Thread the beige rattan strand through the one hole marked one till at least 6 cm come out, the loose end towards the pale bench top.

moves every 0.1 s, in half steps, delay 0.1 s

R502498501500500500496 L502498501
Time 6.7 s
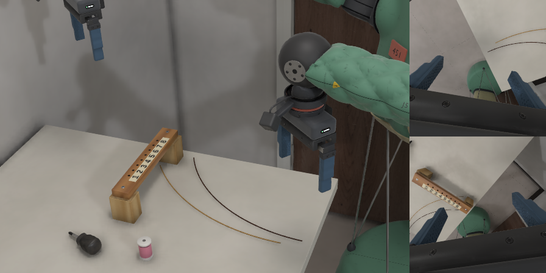C534 R428662586500600500453500588110e478627701 L534682490500600500453500588110e645644433

R509504495500504500500 L505496497
R520516485500510500487 L513494487
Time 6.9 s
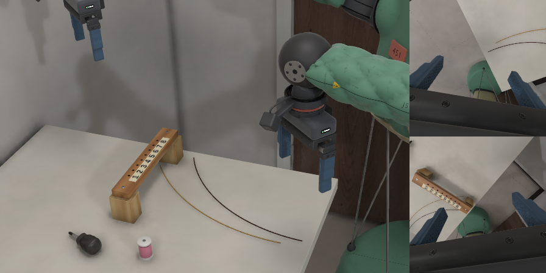C534 R428662586500600500453500589110e478627701 L534682490500600500453500588110e645644433

R535530470500520500500 L525494476
R550544456500528500490 L534492466
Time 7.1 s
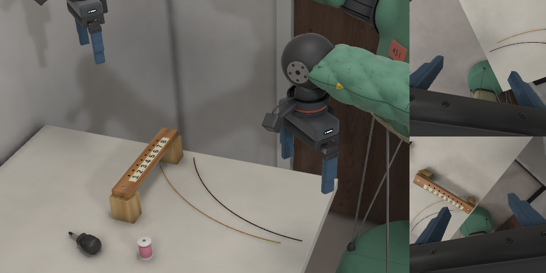C534 R431665583500600500458500591097e478627700 L535682488500600500453500588110e646645433

R560552446500532500500e489508460 L539492457
R564558441500534500491e490506455 L540490452
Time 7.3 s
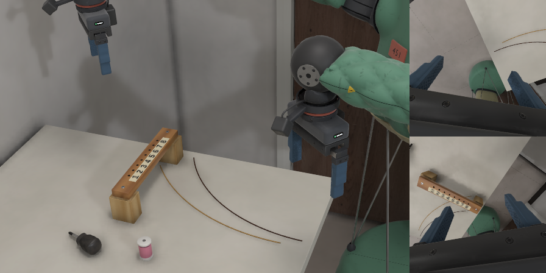C534 R436670578500600501468500595087e477628698 L539681484500600500453500588110e651646432

R567562441500536500500e488508451 L542490452
R564560441497536500490e487512447 L542490452
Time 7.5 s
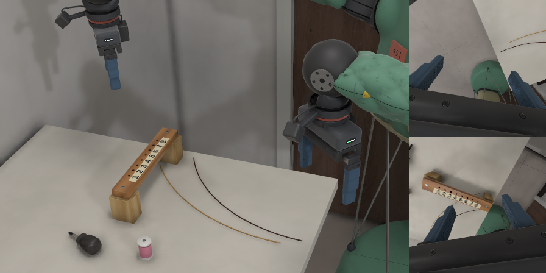C534 R443676572500600501480499598078e477628695 L543680479500600500453500588110e656648432

R564560441497538500500e488512446 L542490452
R566560443498536499491e489512441 L541490454
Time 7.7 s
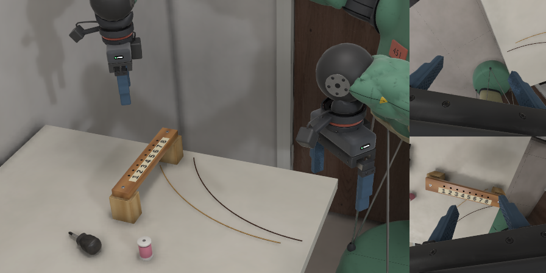C534 R449683565500600500493500600068e476628691 L547680474500600500453500588110e662650431

R566560443500536500500e488512436 L540490455
R563558443500536500491e490512434 L539492457
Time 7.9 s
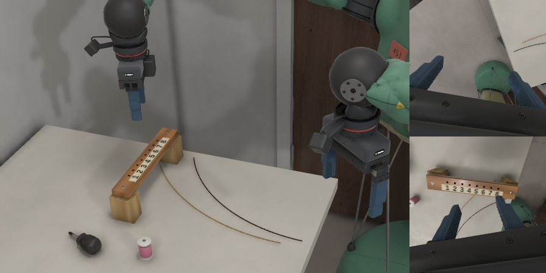C534 R456690559500600500506500600059e475628686 L551679468500600500453500588110e668652431

R562560444498534499500e491514433 L534492466
R562560444498534499492e493514430 L527492473
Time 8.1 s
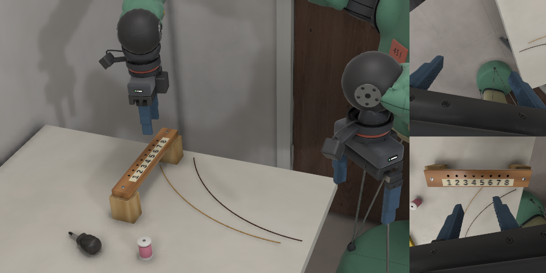C534 R462696553500600501519499598050e474629680 L555679464500600500453500588110e672653431

R560556446499532502500 L516492484
R559556448499532502492 L507496495
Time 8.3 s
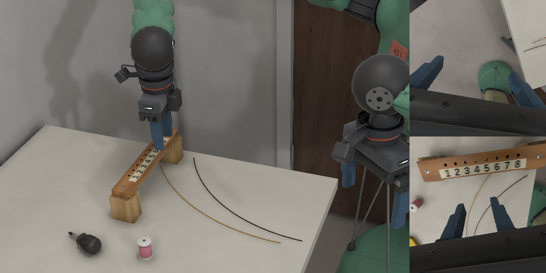C534 R468702547500600500531499595042e474629674 L557678461500600500453500588110e676654432

R558556449498530499500
R556554451498528499494
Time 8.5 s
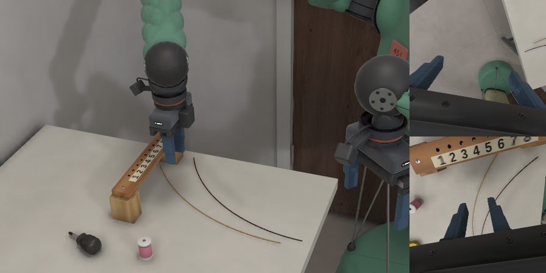C534 R474708541500600500542500591034e474630668 L558678461500600500453500588110e676655432

R555550452500526500500e502516426
R554550454500524500495e504514426
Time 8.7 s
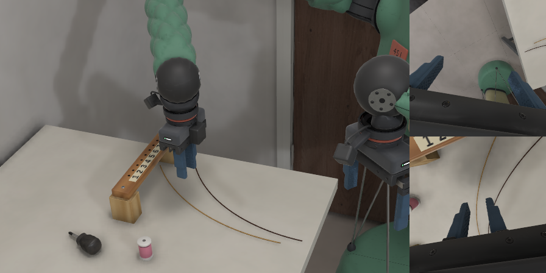C534 R480714536500600500550500587028e473632661 L558678461500600500453500588110e676655432

R551550454499520502500 L503496503
R546548457497516500500
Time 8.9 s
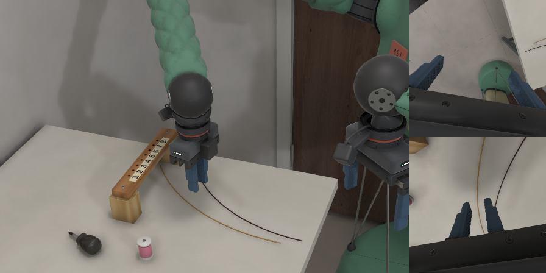C534 R485720531500600501557499582023e474632654 L558678461500600500453500588110e676655432

R543548460498510499500
R540548468500504500497
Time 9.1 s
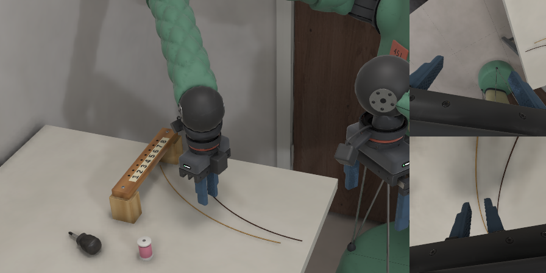C534 R490725526500600500562500579023e474634649 L558678460500600500453500588110e677655432

R533540473
R525528479
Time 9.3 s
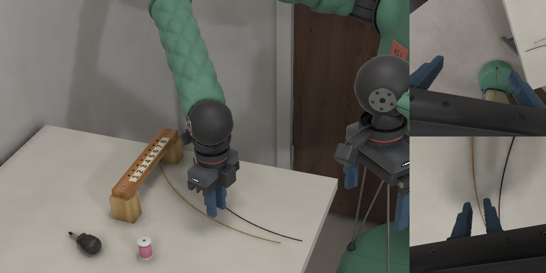C534 R494730523500600501562500578020e475637643 L558678461500600500453500588110e676655432

R515514489
R507506498
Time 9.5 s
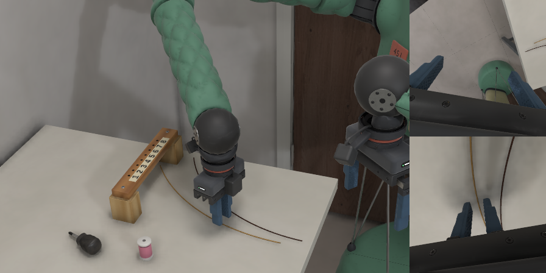C534 R496733520500600501562500578020e475638640 L558678460500600500453500588110e676655432

hold
R500498503498500499500
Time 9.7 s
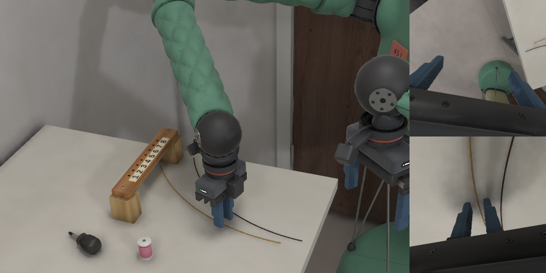C534 R496734520500600501562500578020e475639639 L558678461500600500453500588110e676655432

L500496503
hold
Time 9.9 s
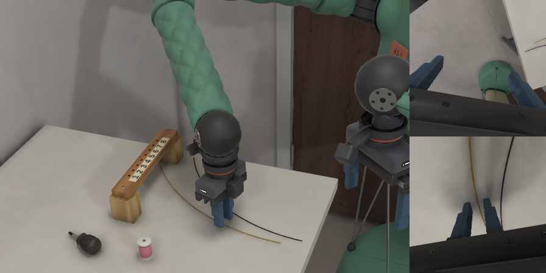C534 R496734520500600500562500578020e475639639 L558678461500600500453500588110e676655432

R502494501
R502492504 L501494506
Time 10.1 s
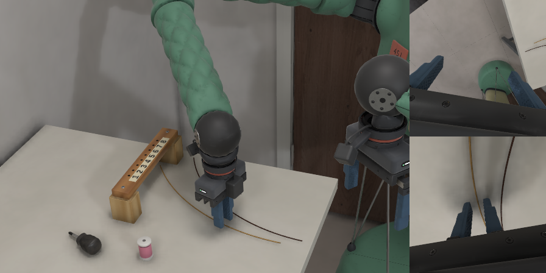C534 R496734520500600500562500578020e475639639 L558678460500600500453500588110e676655432

L501492506
hold
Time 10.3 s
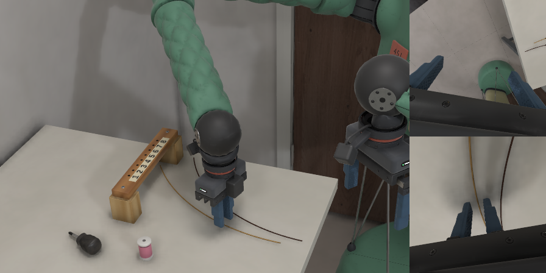C534 R496733520500600500562500578020e475639639 L558678461500600500453500588110e676655432

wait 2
R500500503500500500496
R502504504e501506486
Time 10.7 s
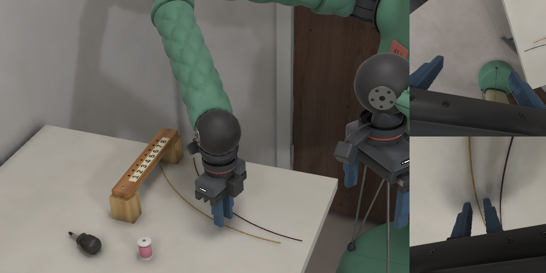C534 R496733520500600500562500578020e475639639 L558678461500600500453500588110e676654432

R502506504
R503506503
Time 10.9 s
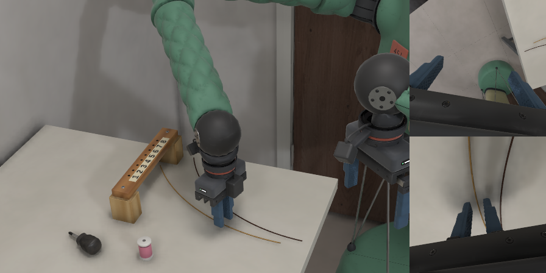C534 R496734520500600500562500578017e475639639 L558678461500600500453500588110e676654432

R502508501
R500508503
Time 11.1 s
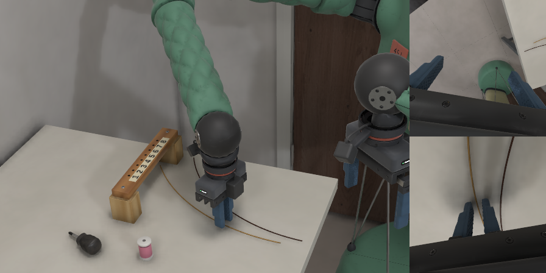C534 R497735521500600500562500578016e475639639 L558678461500600500453500588110e676654432

R500508503
R500508503
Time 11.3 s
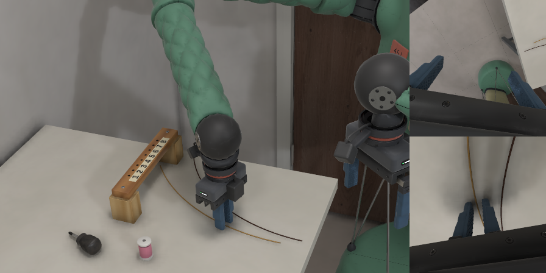C534 R496736520500600500562500578016e475639639 L558678461500600500453500588110e676654432

R500496503
hold
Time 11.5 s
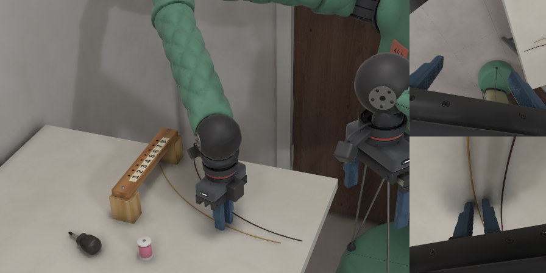C534 R496736520500600500562500578016e475639639 L558678461500600500453500588110e676654432

hold
hold
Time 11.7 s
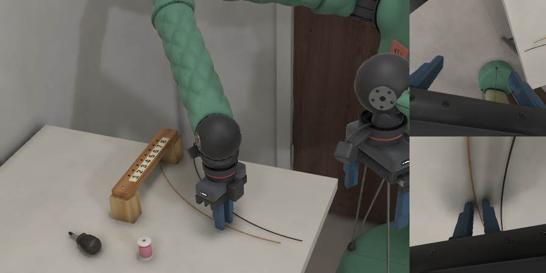C534 R496736520500600500562500578016e475639639 L558678461500600500453500588110e676654432

hold
hold
R502498501
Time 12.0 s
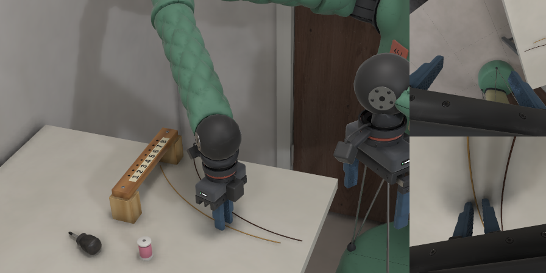C534 R496736521500600500562500578016e475639639 L558678461500600500453500588110e676654432

R502498501500500500484
hold
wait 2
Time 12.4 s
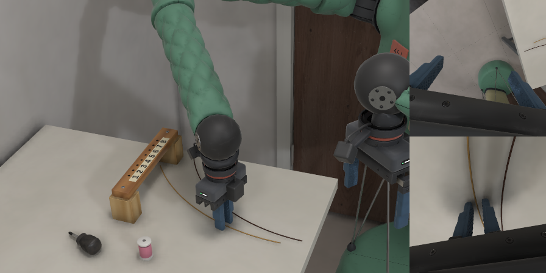C534 R496736520500600500562500578016e475639639 L558678461500600500453500588110e676654432

hold
hold
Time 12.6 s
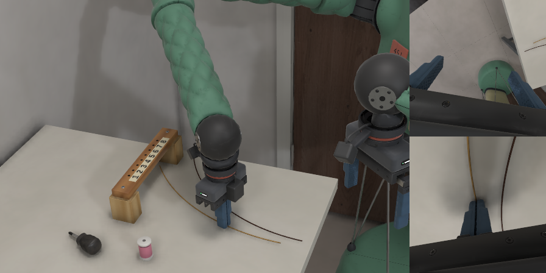C534 R496736520500600500562500578001e475639639 L558678461500600500453500588110e676654432

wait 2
R513492497500500503500
R525486489
R541474479502500507500
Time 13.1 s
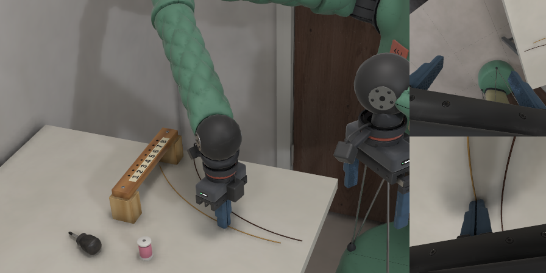C534 R497736520500600500562500578001e475639638 L558678461500600500453500588110e676654432

R547462474503500513500
R551442472503498521500
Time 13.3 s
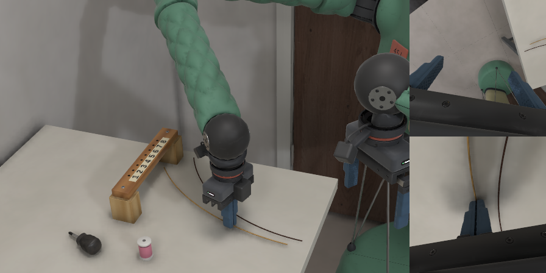C534 R501734518498600501562501578001e477637635 L558678461500600500453500588110e676654432

R545426477507496529500e552428434
R522418489509494533500e556418445 L502496504
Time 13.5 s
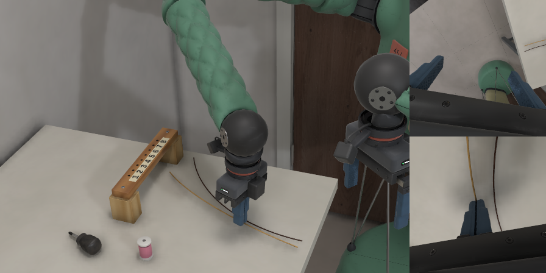C534 R506729515491600502562504579001e480631629 L558678461500600500453500588110e676654432

R493416505509494536500
R465422520510496535500
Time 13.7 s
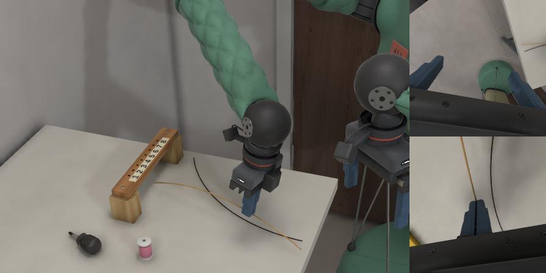C534 R509720513479598505559509580001e486621624 L558678461500600500453500588110e676654432

R447426529509496536500
R433430538509496536500
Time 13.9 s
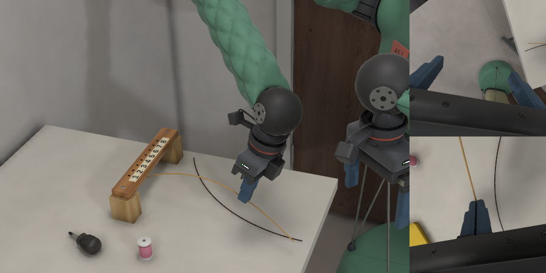C534 R506712515467594508556513581001e491613624 L558678461500600500453500588110e676654432

R425432544509496536500
R419436547509496536500e527450517 L500496503
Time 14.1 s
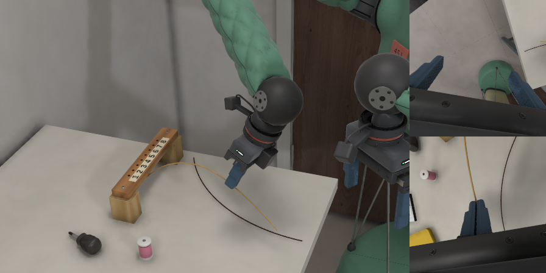C534 R499705518455589510553518583001e494607626 L558678461500600500453500588110e676654432

R412438549511496537500e526452519
R411444551509496536500e522462518
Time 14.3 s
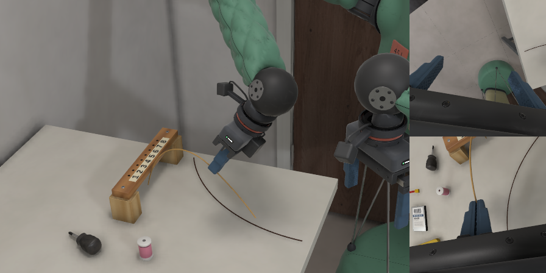C534 R491699523444582512549521584001e496601629 L558678461500600500453500588110e676654432

R409448554509496536500
R410454553511496537500
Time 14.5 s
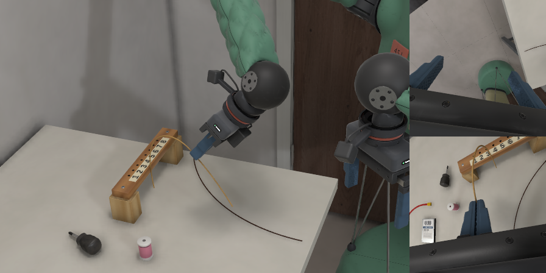C534 R482693527434574514545524586001e499596632 L558678461500600500453500588110e676654432

R415458549511496537500
R421464546511494537500e505492507
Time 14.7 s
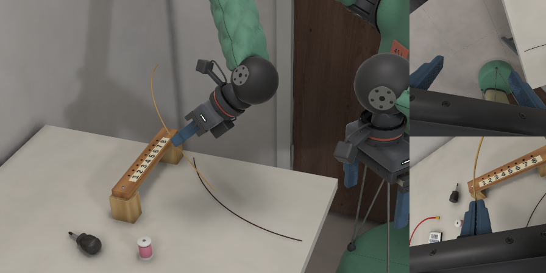C534 R472689533425564515541527587001e501592635 L558678461500600500453500588110e676654432

R427468544509494536500e483514514
R432476542508496538500e479520506
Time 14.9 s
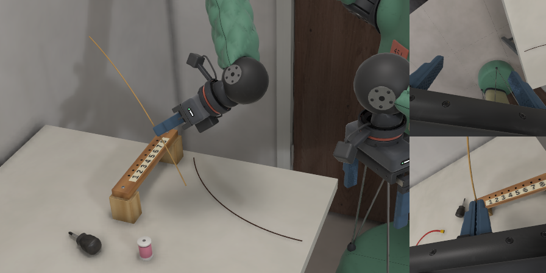C534 R464685537417553516535529589001e502590638 L558678461500600500453500588110e676654432

R439482536508496538500e477526499
R450486529509496536500e477532494
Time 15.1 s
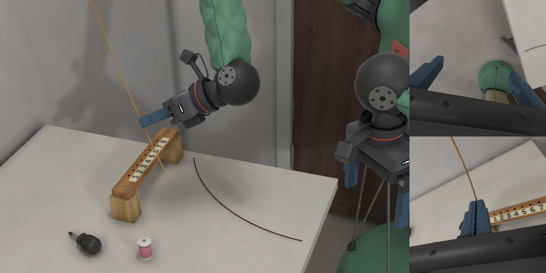C534 R456683541411542516530530590001e500591640 L558678461500600500453500588110e676654432

R461492525509496536500e483530483
R475496518507496532500
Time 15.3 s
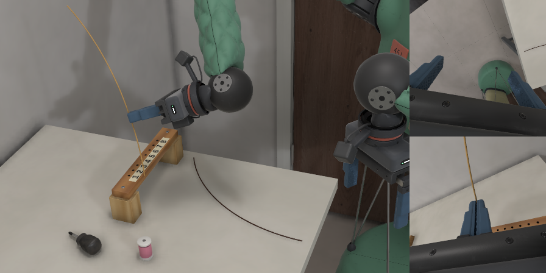C534 R451681544406529516525531592001e498594641 L558678461500600500453500588110e676654432

R487500510507496526500 L503496503
R495500506505498519500
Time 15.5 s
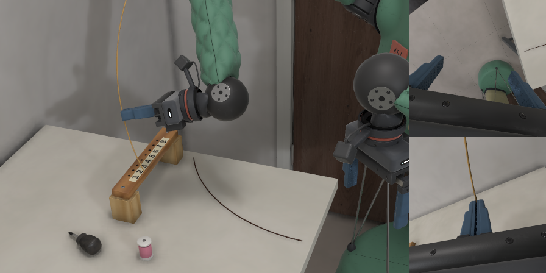C534 R447681546403518515520531593001e498594639 L558678461500600500453500588110e676654432

R499502504503498515500
hold
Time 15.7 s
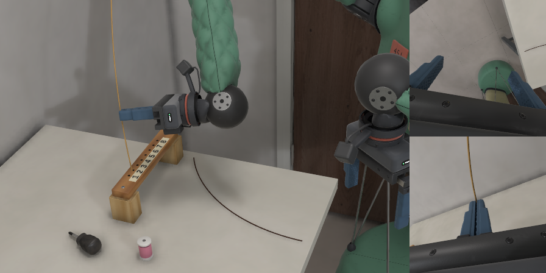C534 R447681546402510514517530594001e498594637 L558678461500600500453500588110e676654432

R499500504500500503500
R500496503
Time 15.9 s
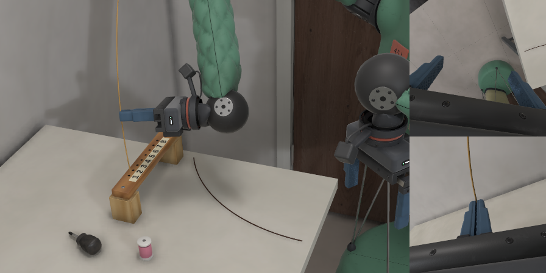C534 R447682547401506514515530594001e499595635 L558678461500600500453500588110e676654432

hold
hold
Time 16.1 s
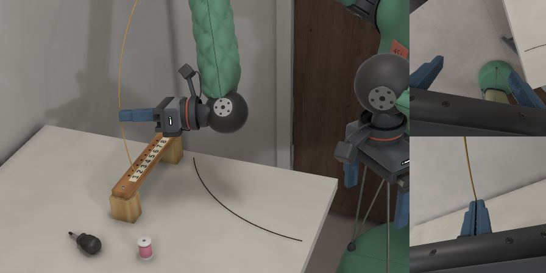C534 R446682547401506514515530594001e499595635 L558678461500600500453500588110e676654432

hold
hold
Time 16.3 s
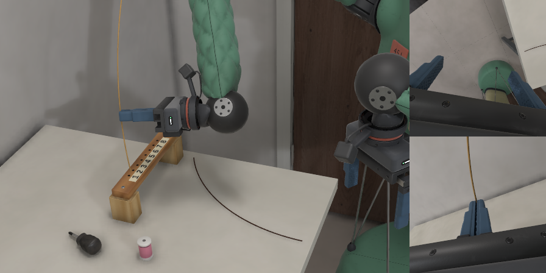C534 R446682547401506514515530594001e499595635 L558678461500600500453500588110e676654432

hold
hold
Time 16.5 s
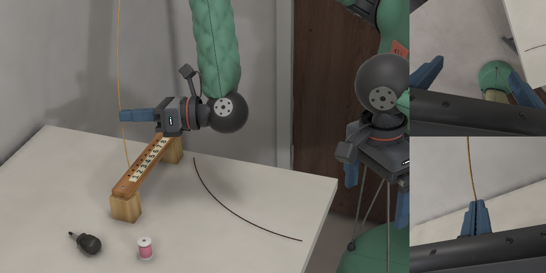C534 R447682547401506514515530594001e499595635 L558678461500600500453500588110e676654432

hold
hold
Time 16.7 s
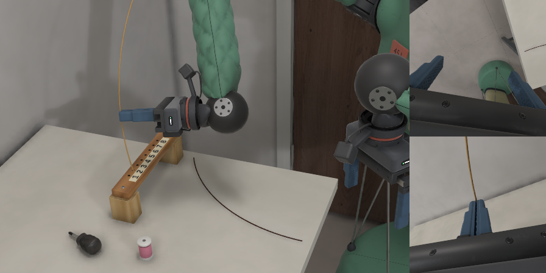C534 R446682547401506514515530594001e499595635 L558678461500600500453500588110e676654432

hold
hold
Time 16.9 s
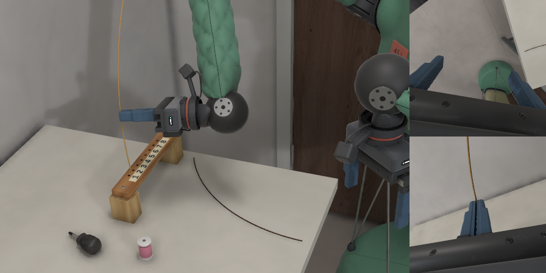C534 R446682547401506514515530594001e499595635 L558678461500600500453500588110e676654432

hold
hold
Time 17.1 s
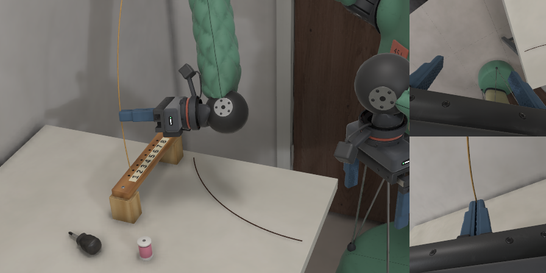C534 R446682547401506514515530594001e499595635 L558678461500600500453500588110e676654432

hold
hold
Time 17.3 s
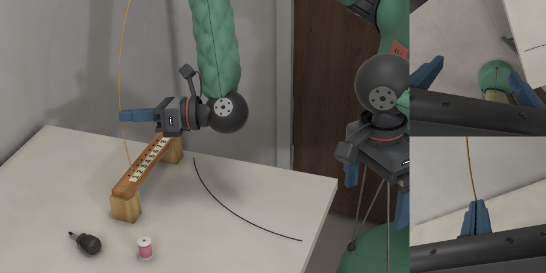C534 R446682547401506514515530594001e499595635 L558678461500600500453500588110e676654432

hold
hold
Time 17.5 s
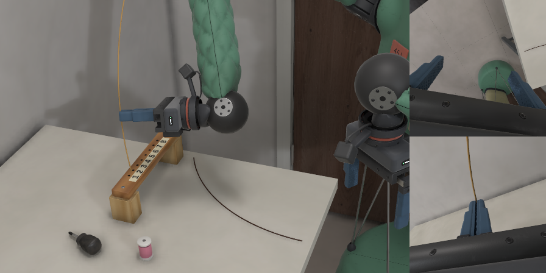C534 R446682547401506514515530594001e499595635 L558678461500600500453500588110e676654432

hold
hold
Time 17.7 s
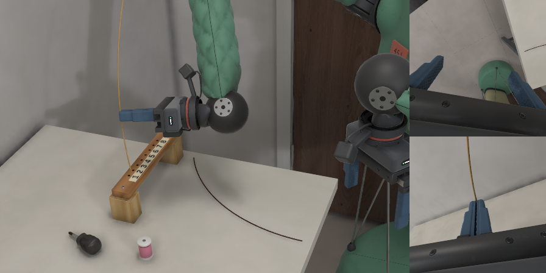C534 R446682547401506514515530594001e499595635 L558678461500600500453500588110e676654432

hold
hold
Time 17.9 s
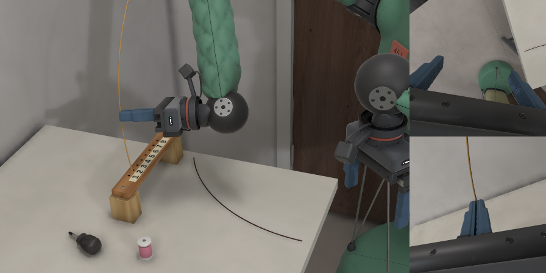C534 R446682547401506514515530594001e499595635 L558678461500600500453500588110e676654432

hold
hold
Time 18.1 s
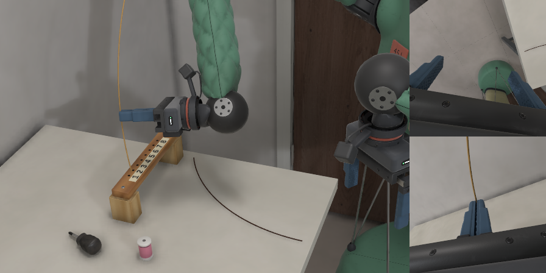C534 R446682547401506514515530594001e499595635 L558678461500600500453500588110e676654432

hold
hold
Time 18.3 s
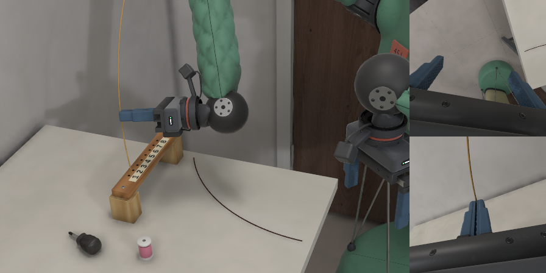C534 R446682547401506514515530594001e499595635 L558678461500600500453500588110e676654432

hold
hold
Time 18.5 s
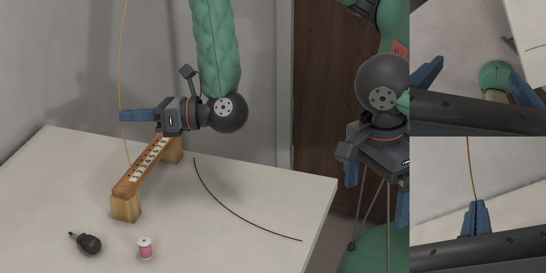C534 R446682547401506514515530594001e499595635 L558678461500600500453500588110e676654432

hold
hold
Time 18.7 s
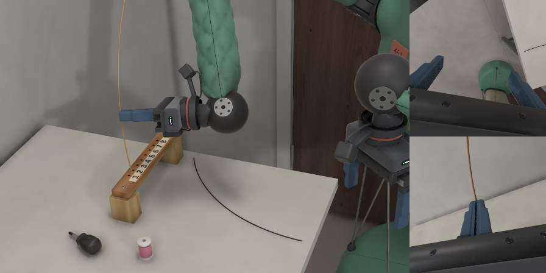C534 R446682547401506514515530594001e499595635 L558678461500600500453500588110e676654432

hold
hold
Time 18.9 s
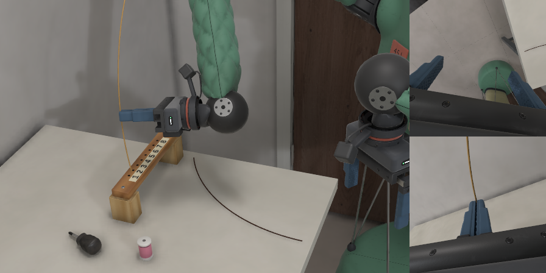C534 R446682547401506514515530594001e499595635 L558678461500600500453500588110e676654432

hold
hold
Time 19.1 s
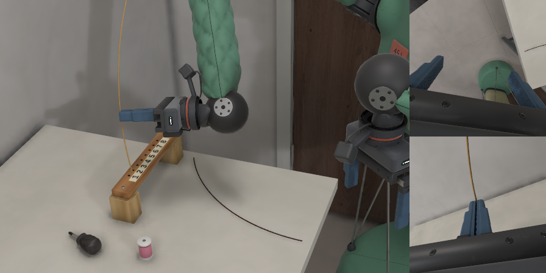C534 R446682547401506514515530594001e499595635 L558678461500600500453500588110e676654432

hold
hold
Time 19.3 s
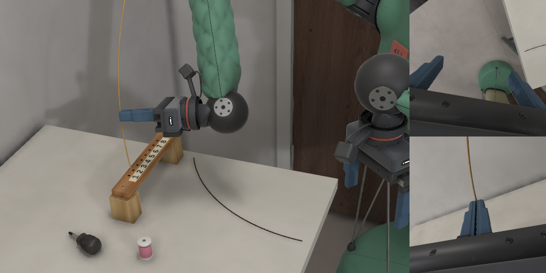C534 R446682547401506514515530594001e499595635 L558678461500600500453500588110e676654432

hold
R498498506
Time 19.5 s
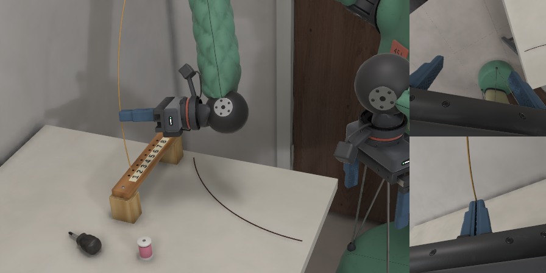C534 R446682547401506514515530594001e499595635 L558678461500600500453500588110e676654432

R494500508
R491502508
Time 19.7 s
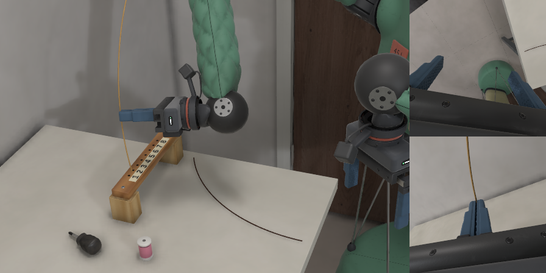C534 R446682547401506514515530594001e499595635 L558678461500600500453500588110e676654432

R489502507
R492502506
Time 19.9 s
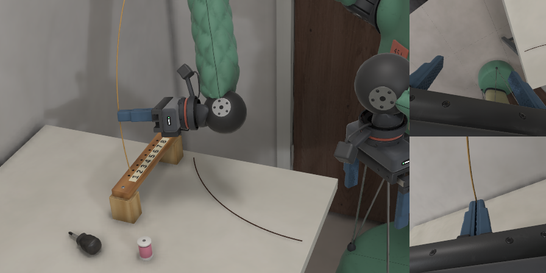C534 R445682547401506514515530594001e498595636 L558678461500600500453500588110e676654432

R496504505
R499506504
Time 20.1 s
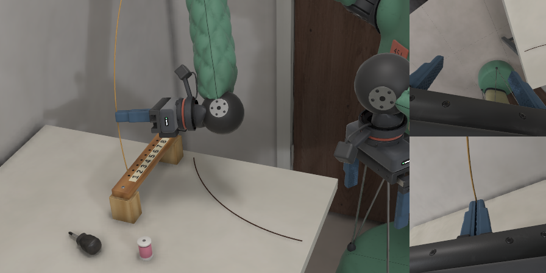C534 R444683548401506514515530594001e498595636 L558678461500600500453500588110e676654432

R500508503
R500508503
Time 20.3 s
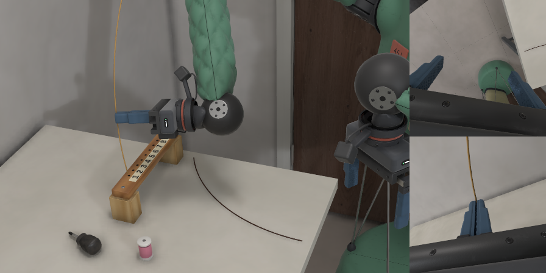C534 R444684548401506514515530594001e497596636 L558678461500600500453500588110e676654432

R503508503
R503508503
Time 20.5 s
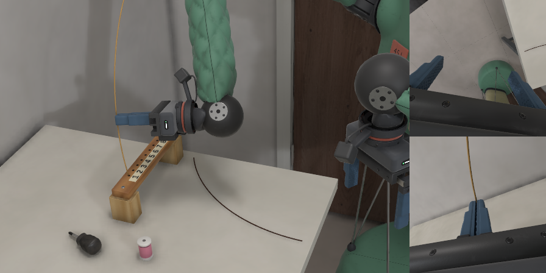C534 R444685548401506514515530594001e497597635 L558678461500600500453500588110e676654432

R503508503
R500506503
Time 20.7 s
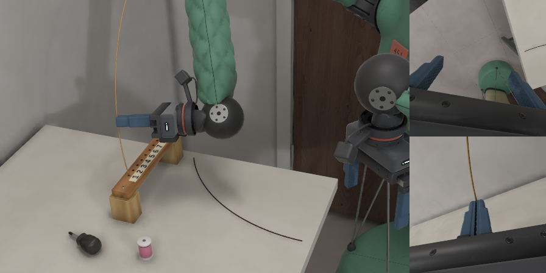C534 R444686548401506514515530594001e497597635 L558678461500600500453500588110e676654432

R500502503
hold
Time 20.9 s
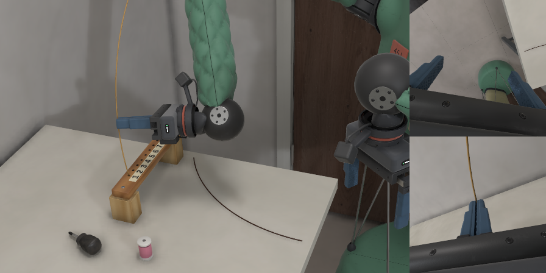C534 R444687548401506514515530594001e497598634 L558678461500600500453500588110e676654432

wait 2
R507502498505500504500
R511508493511500509500
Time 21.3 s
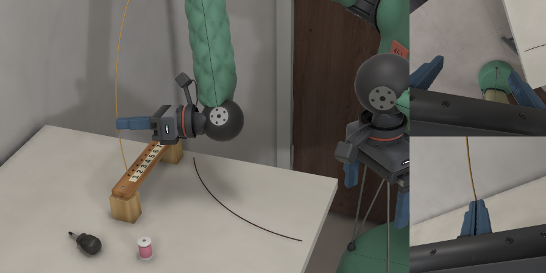C534 R444687548401506514515530594001e497598634 L558678461500600500453500588110e676654432

R514512486517500511500
R515514482519500511500
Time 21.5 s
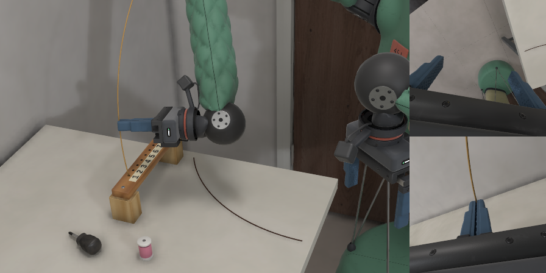C534 R445688547401503514514527595001e497598631 L558678461500600500453500588110e676654432

R511522481523500506500
R502526481525500498500
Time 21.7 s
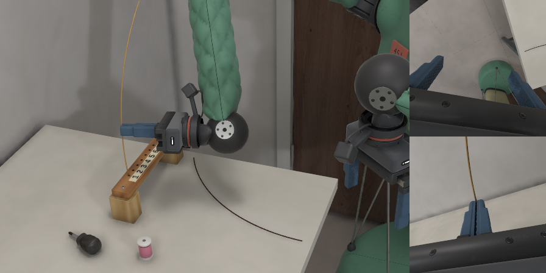C534 R447690545401498514513521597001e499599625 L558678461500600500453500588110e676654432

R493532484526500485500
R490536487525500479500
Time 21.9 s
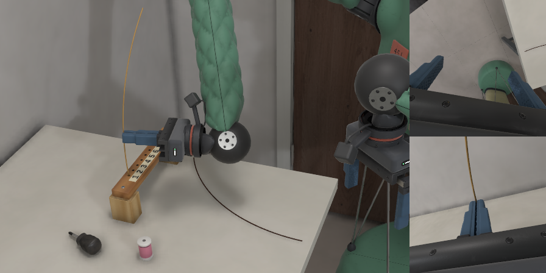C534 R447693542401497514514512598001e500601621 L558678461500600500453500588110e676654432

R491540492522500477500e474538497
R495540496518500481500e460550511
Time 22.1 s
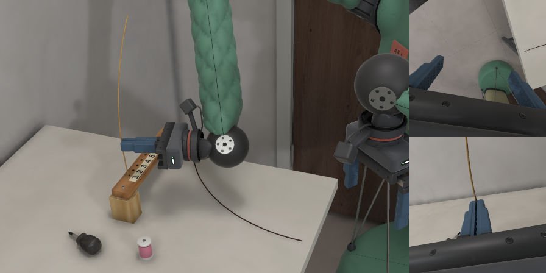C534 R446697541401503514514502599001e500602620 L558678461500600500453500588110e676654432

R497536503511500486500e464550506
R502530504506500492500
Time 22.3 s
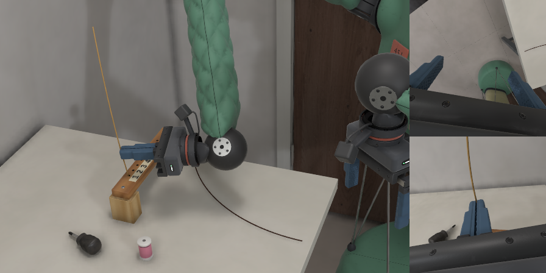C534 R445701540402509515514494599001e497605621 L558678461500600500453500588110e676654432

R505522504
R506524505
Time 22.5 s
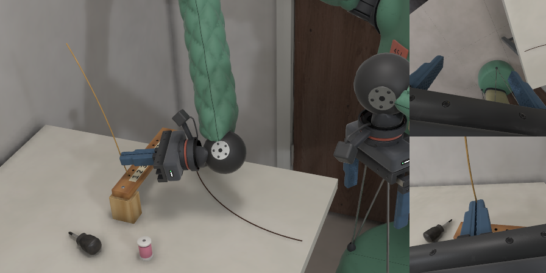C534 R445704540402512515514491599001e495608622 L558678461500600500453500588110e676654432

R505524507
R503518505
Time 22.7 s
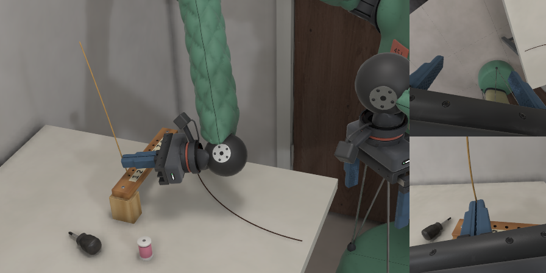C534 R445707540402512515514490599001e494609621 L558678461500600500453500588110e676654432

R502508504
hold
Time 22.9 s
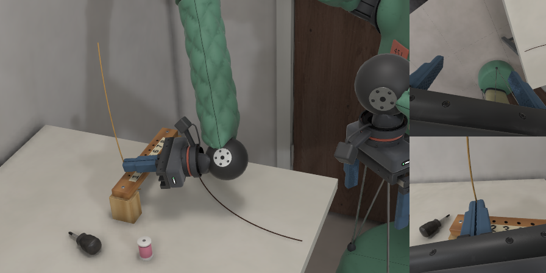C534 R446709540402512515514490599001e494611620 L558678461500600500453500588110e676654432

hold
hold
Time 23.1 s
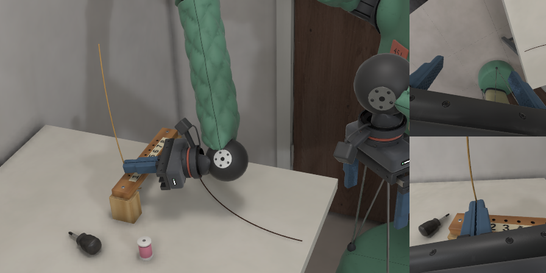C534 R446710541402512515514490599001e494611620 L558678461500600500453500588110e676654432

R500496503500500500517
hold
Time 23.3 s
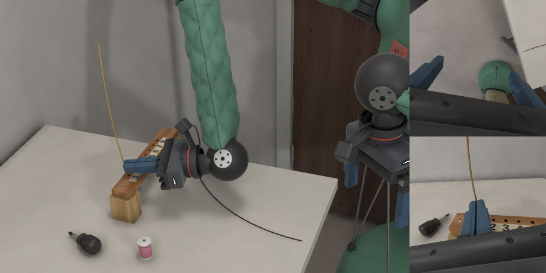C534 R446710541402512515514490599001e494611620 L558678461500600500453500588110e676654432

hold
hold
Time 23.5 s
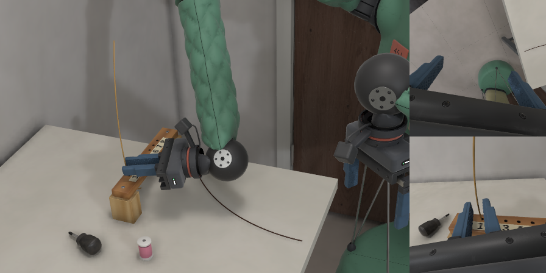C534 R446710541402512515514490599018e494611620 L558678461500600500453500588110e676654432

R503496503500500500505
R516494500
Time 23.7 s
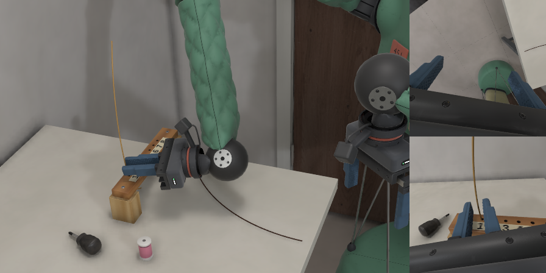C534 R446709541402512515514490599023e494611620 L558678461500600500453500588110e676654432

R533488498500500500509
R552480496
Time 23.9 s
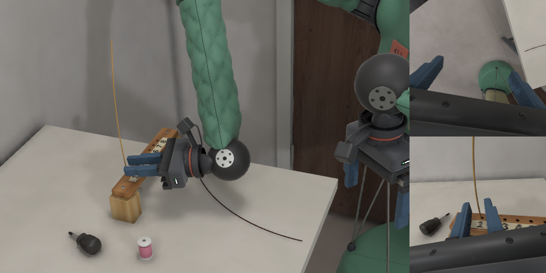C534 R448709540402512515514490599032e494611620 L558678461500600500453500588110e676654432

R566470492500500500509
R569462492
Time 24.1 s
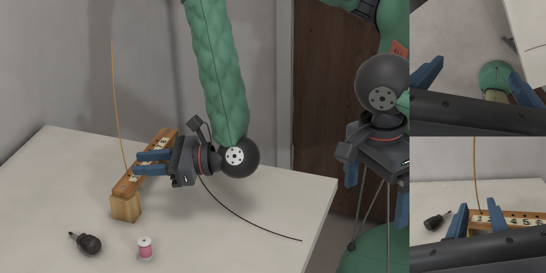C534 R453707540402512515514490599041e495609619 L558678461500600500453500588110e676654432

R565458494500500500504
R548460495
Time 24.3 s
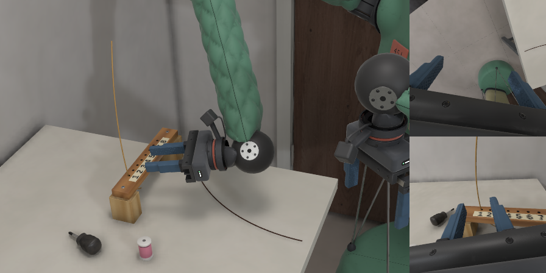C534 R461703538402512515514490599045e498606618 L558678461500600500453500588110e676654432

R535470498
R518482500
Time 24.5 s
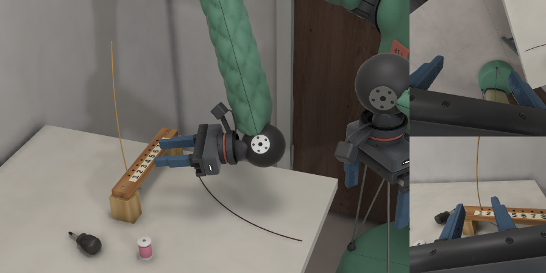C534 R465699538402512515513490599045e500603618 L558678461500600500453500588110e676654432

hold
hold
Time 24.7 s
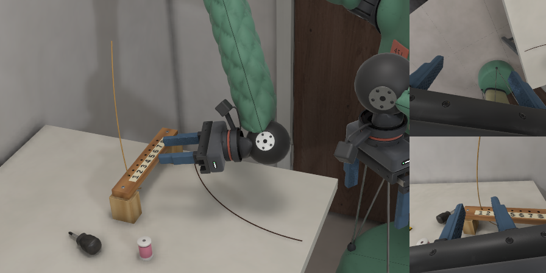C534 R467698538402512515514490599045e501602618 L558678461500600500453500588110e676654432

hold
hold
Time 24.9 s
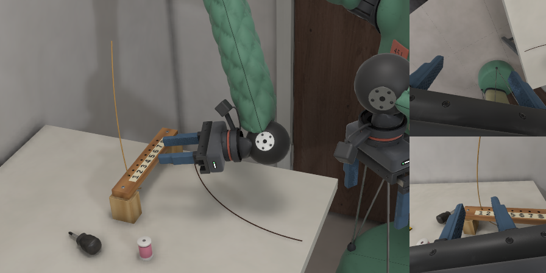C534 R466698537402512515514490599045e501602618 L558678461500600500453500588110e676654432

hold
hold
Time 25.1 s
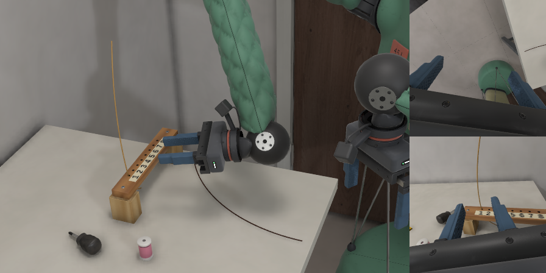C534 R467698537402512515514490599045e501602618 L558678461500600500453500588110e676654432

hold
hold
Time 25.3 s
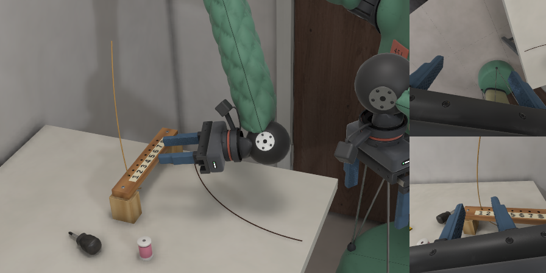C534 R467698537402512515514490599045e501602618 L558678461500600500453500588110e676654432

hold
hold
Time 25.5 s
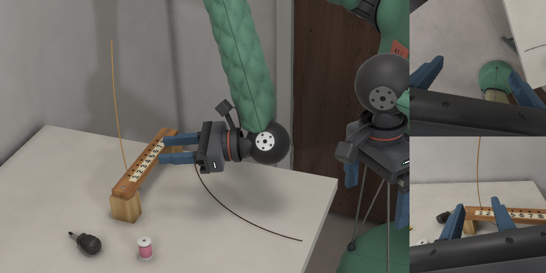C534 R467698537402512515514490599045e501602618 L558678461500600500453500588110e676654432

done
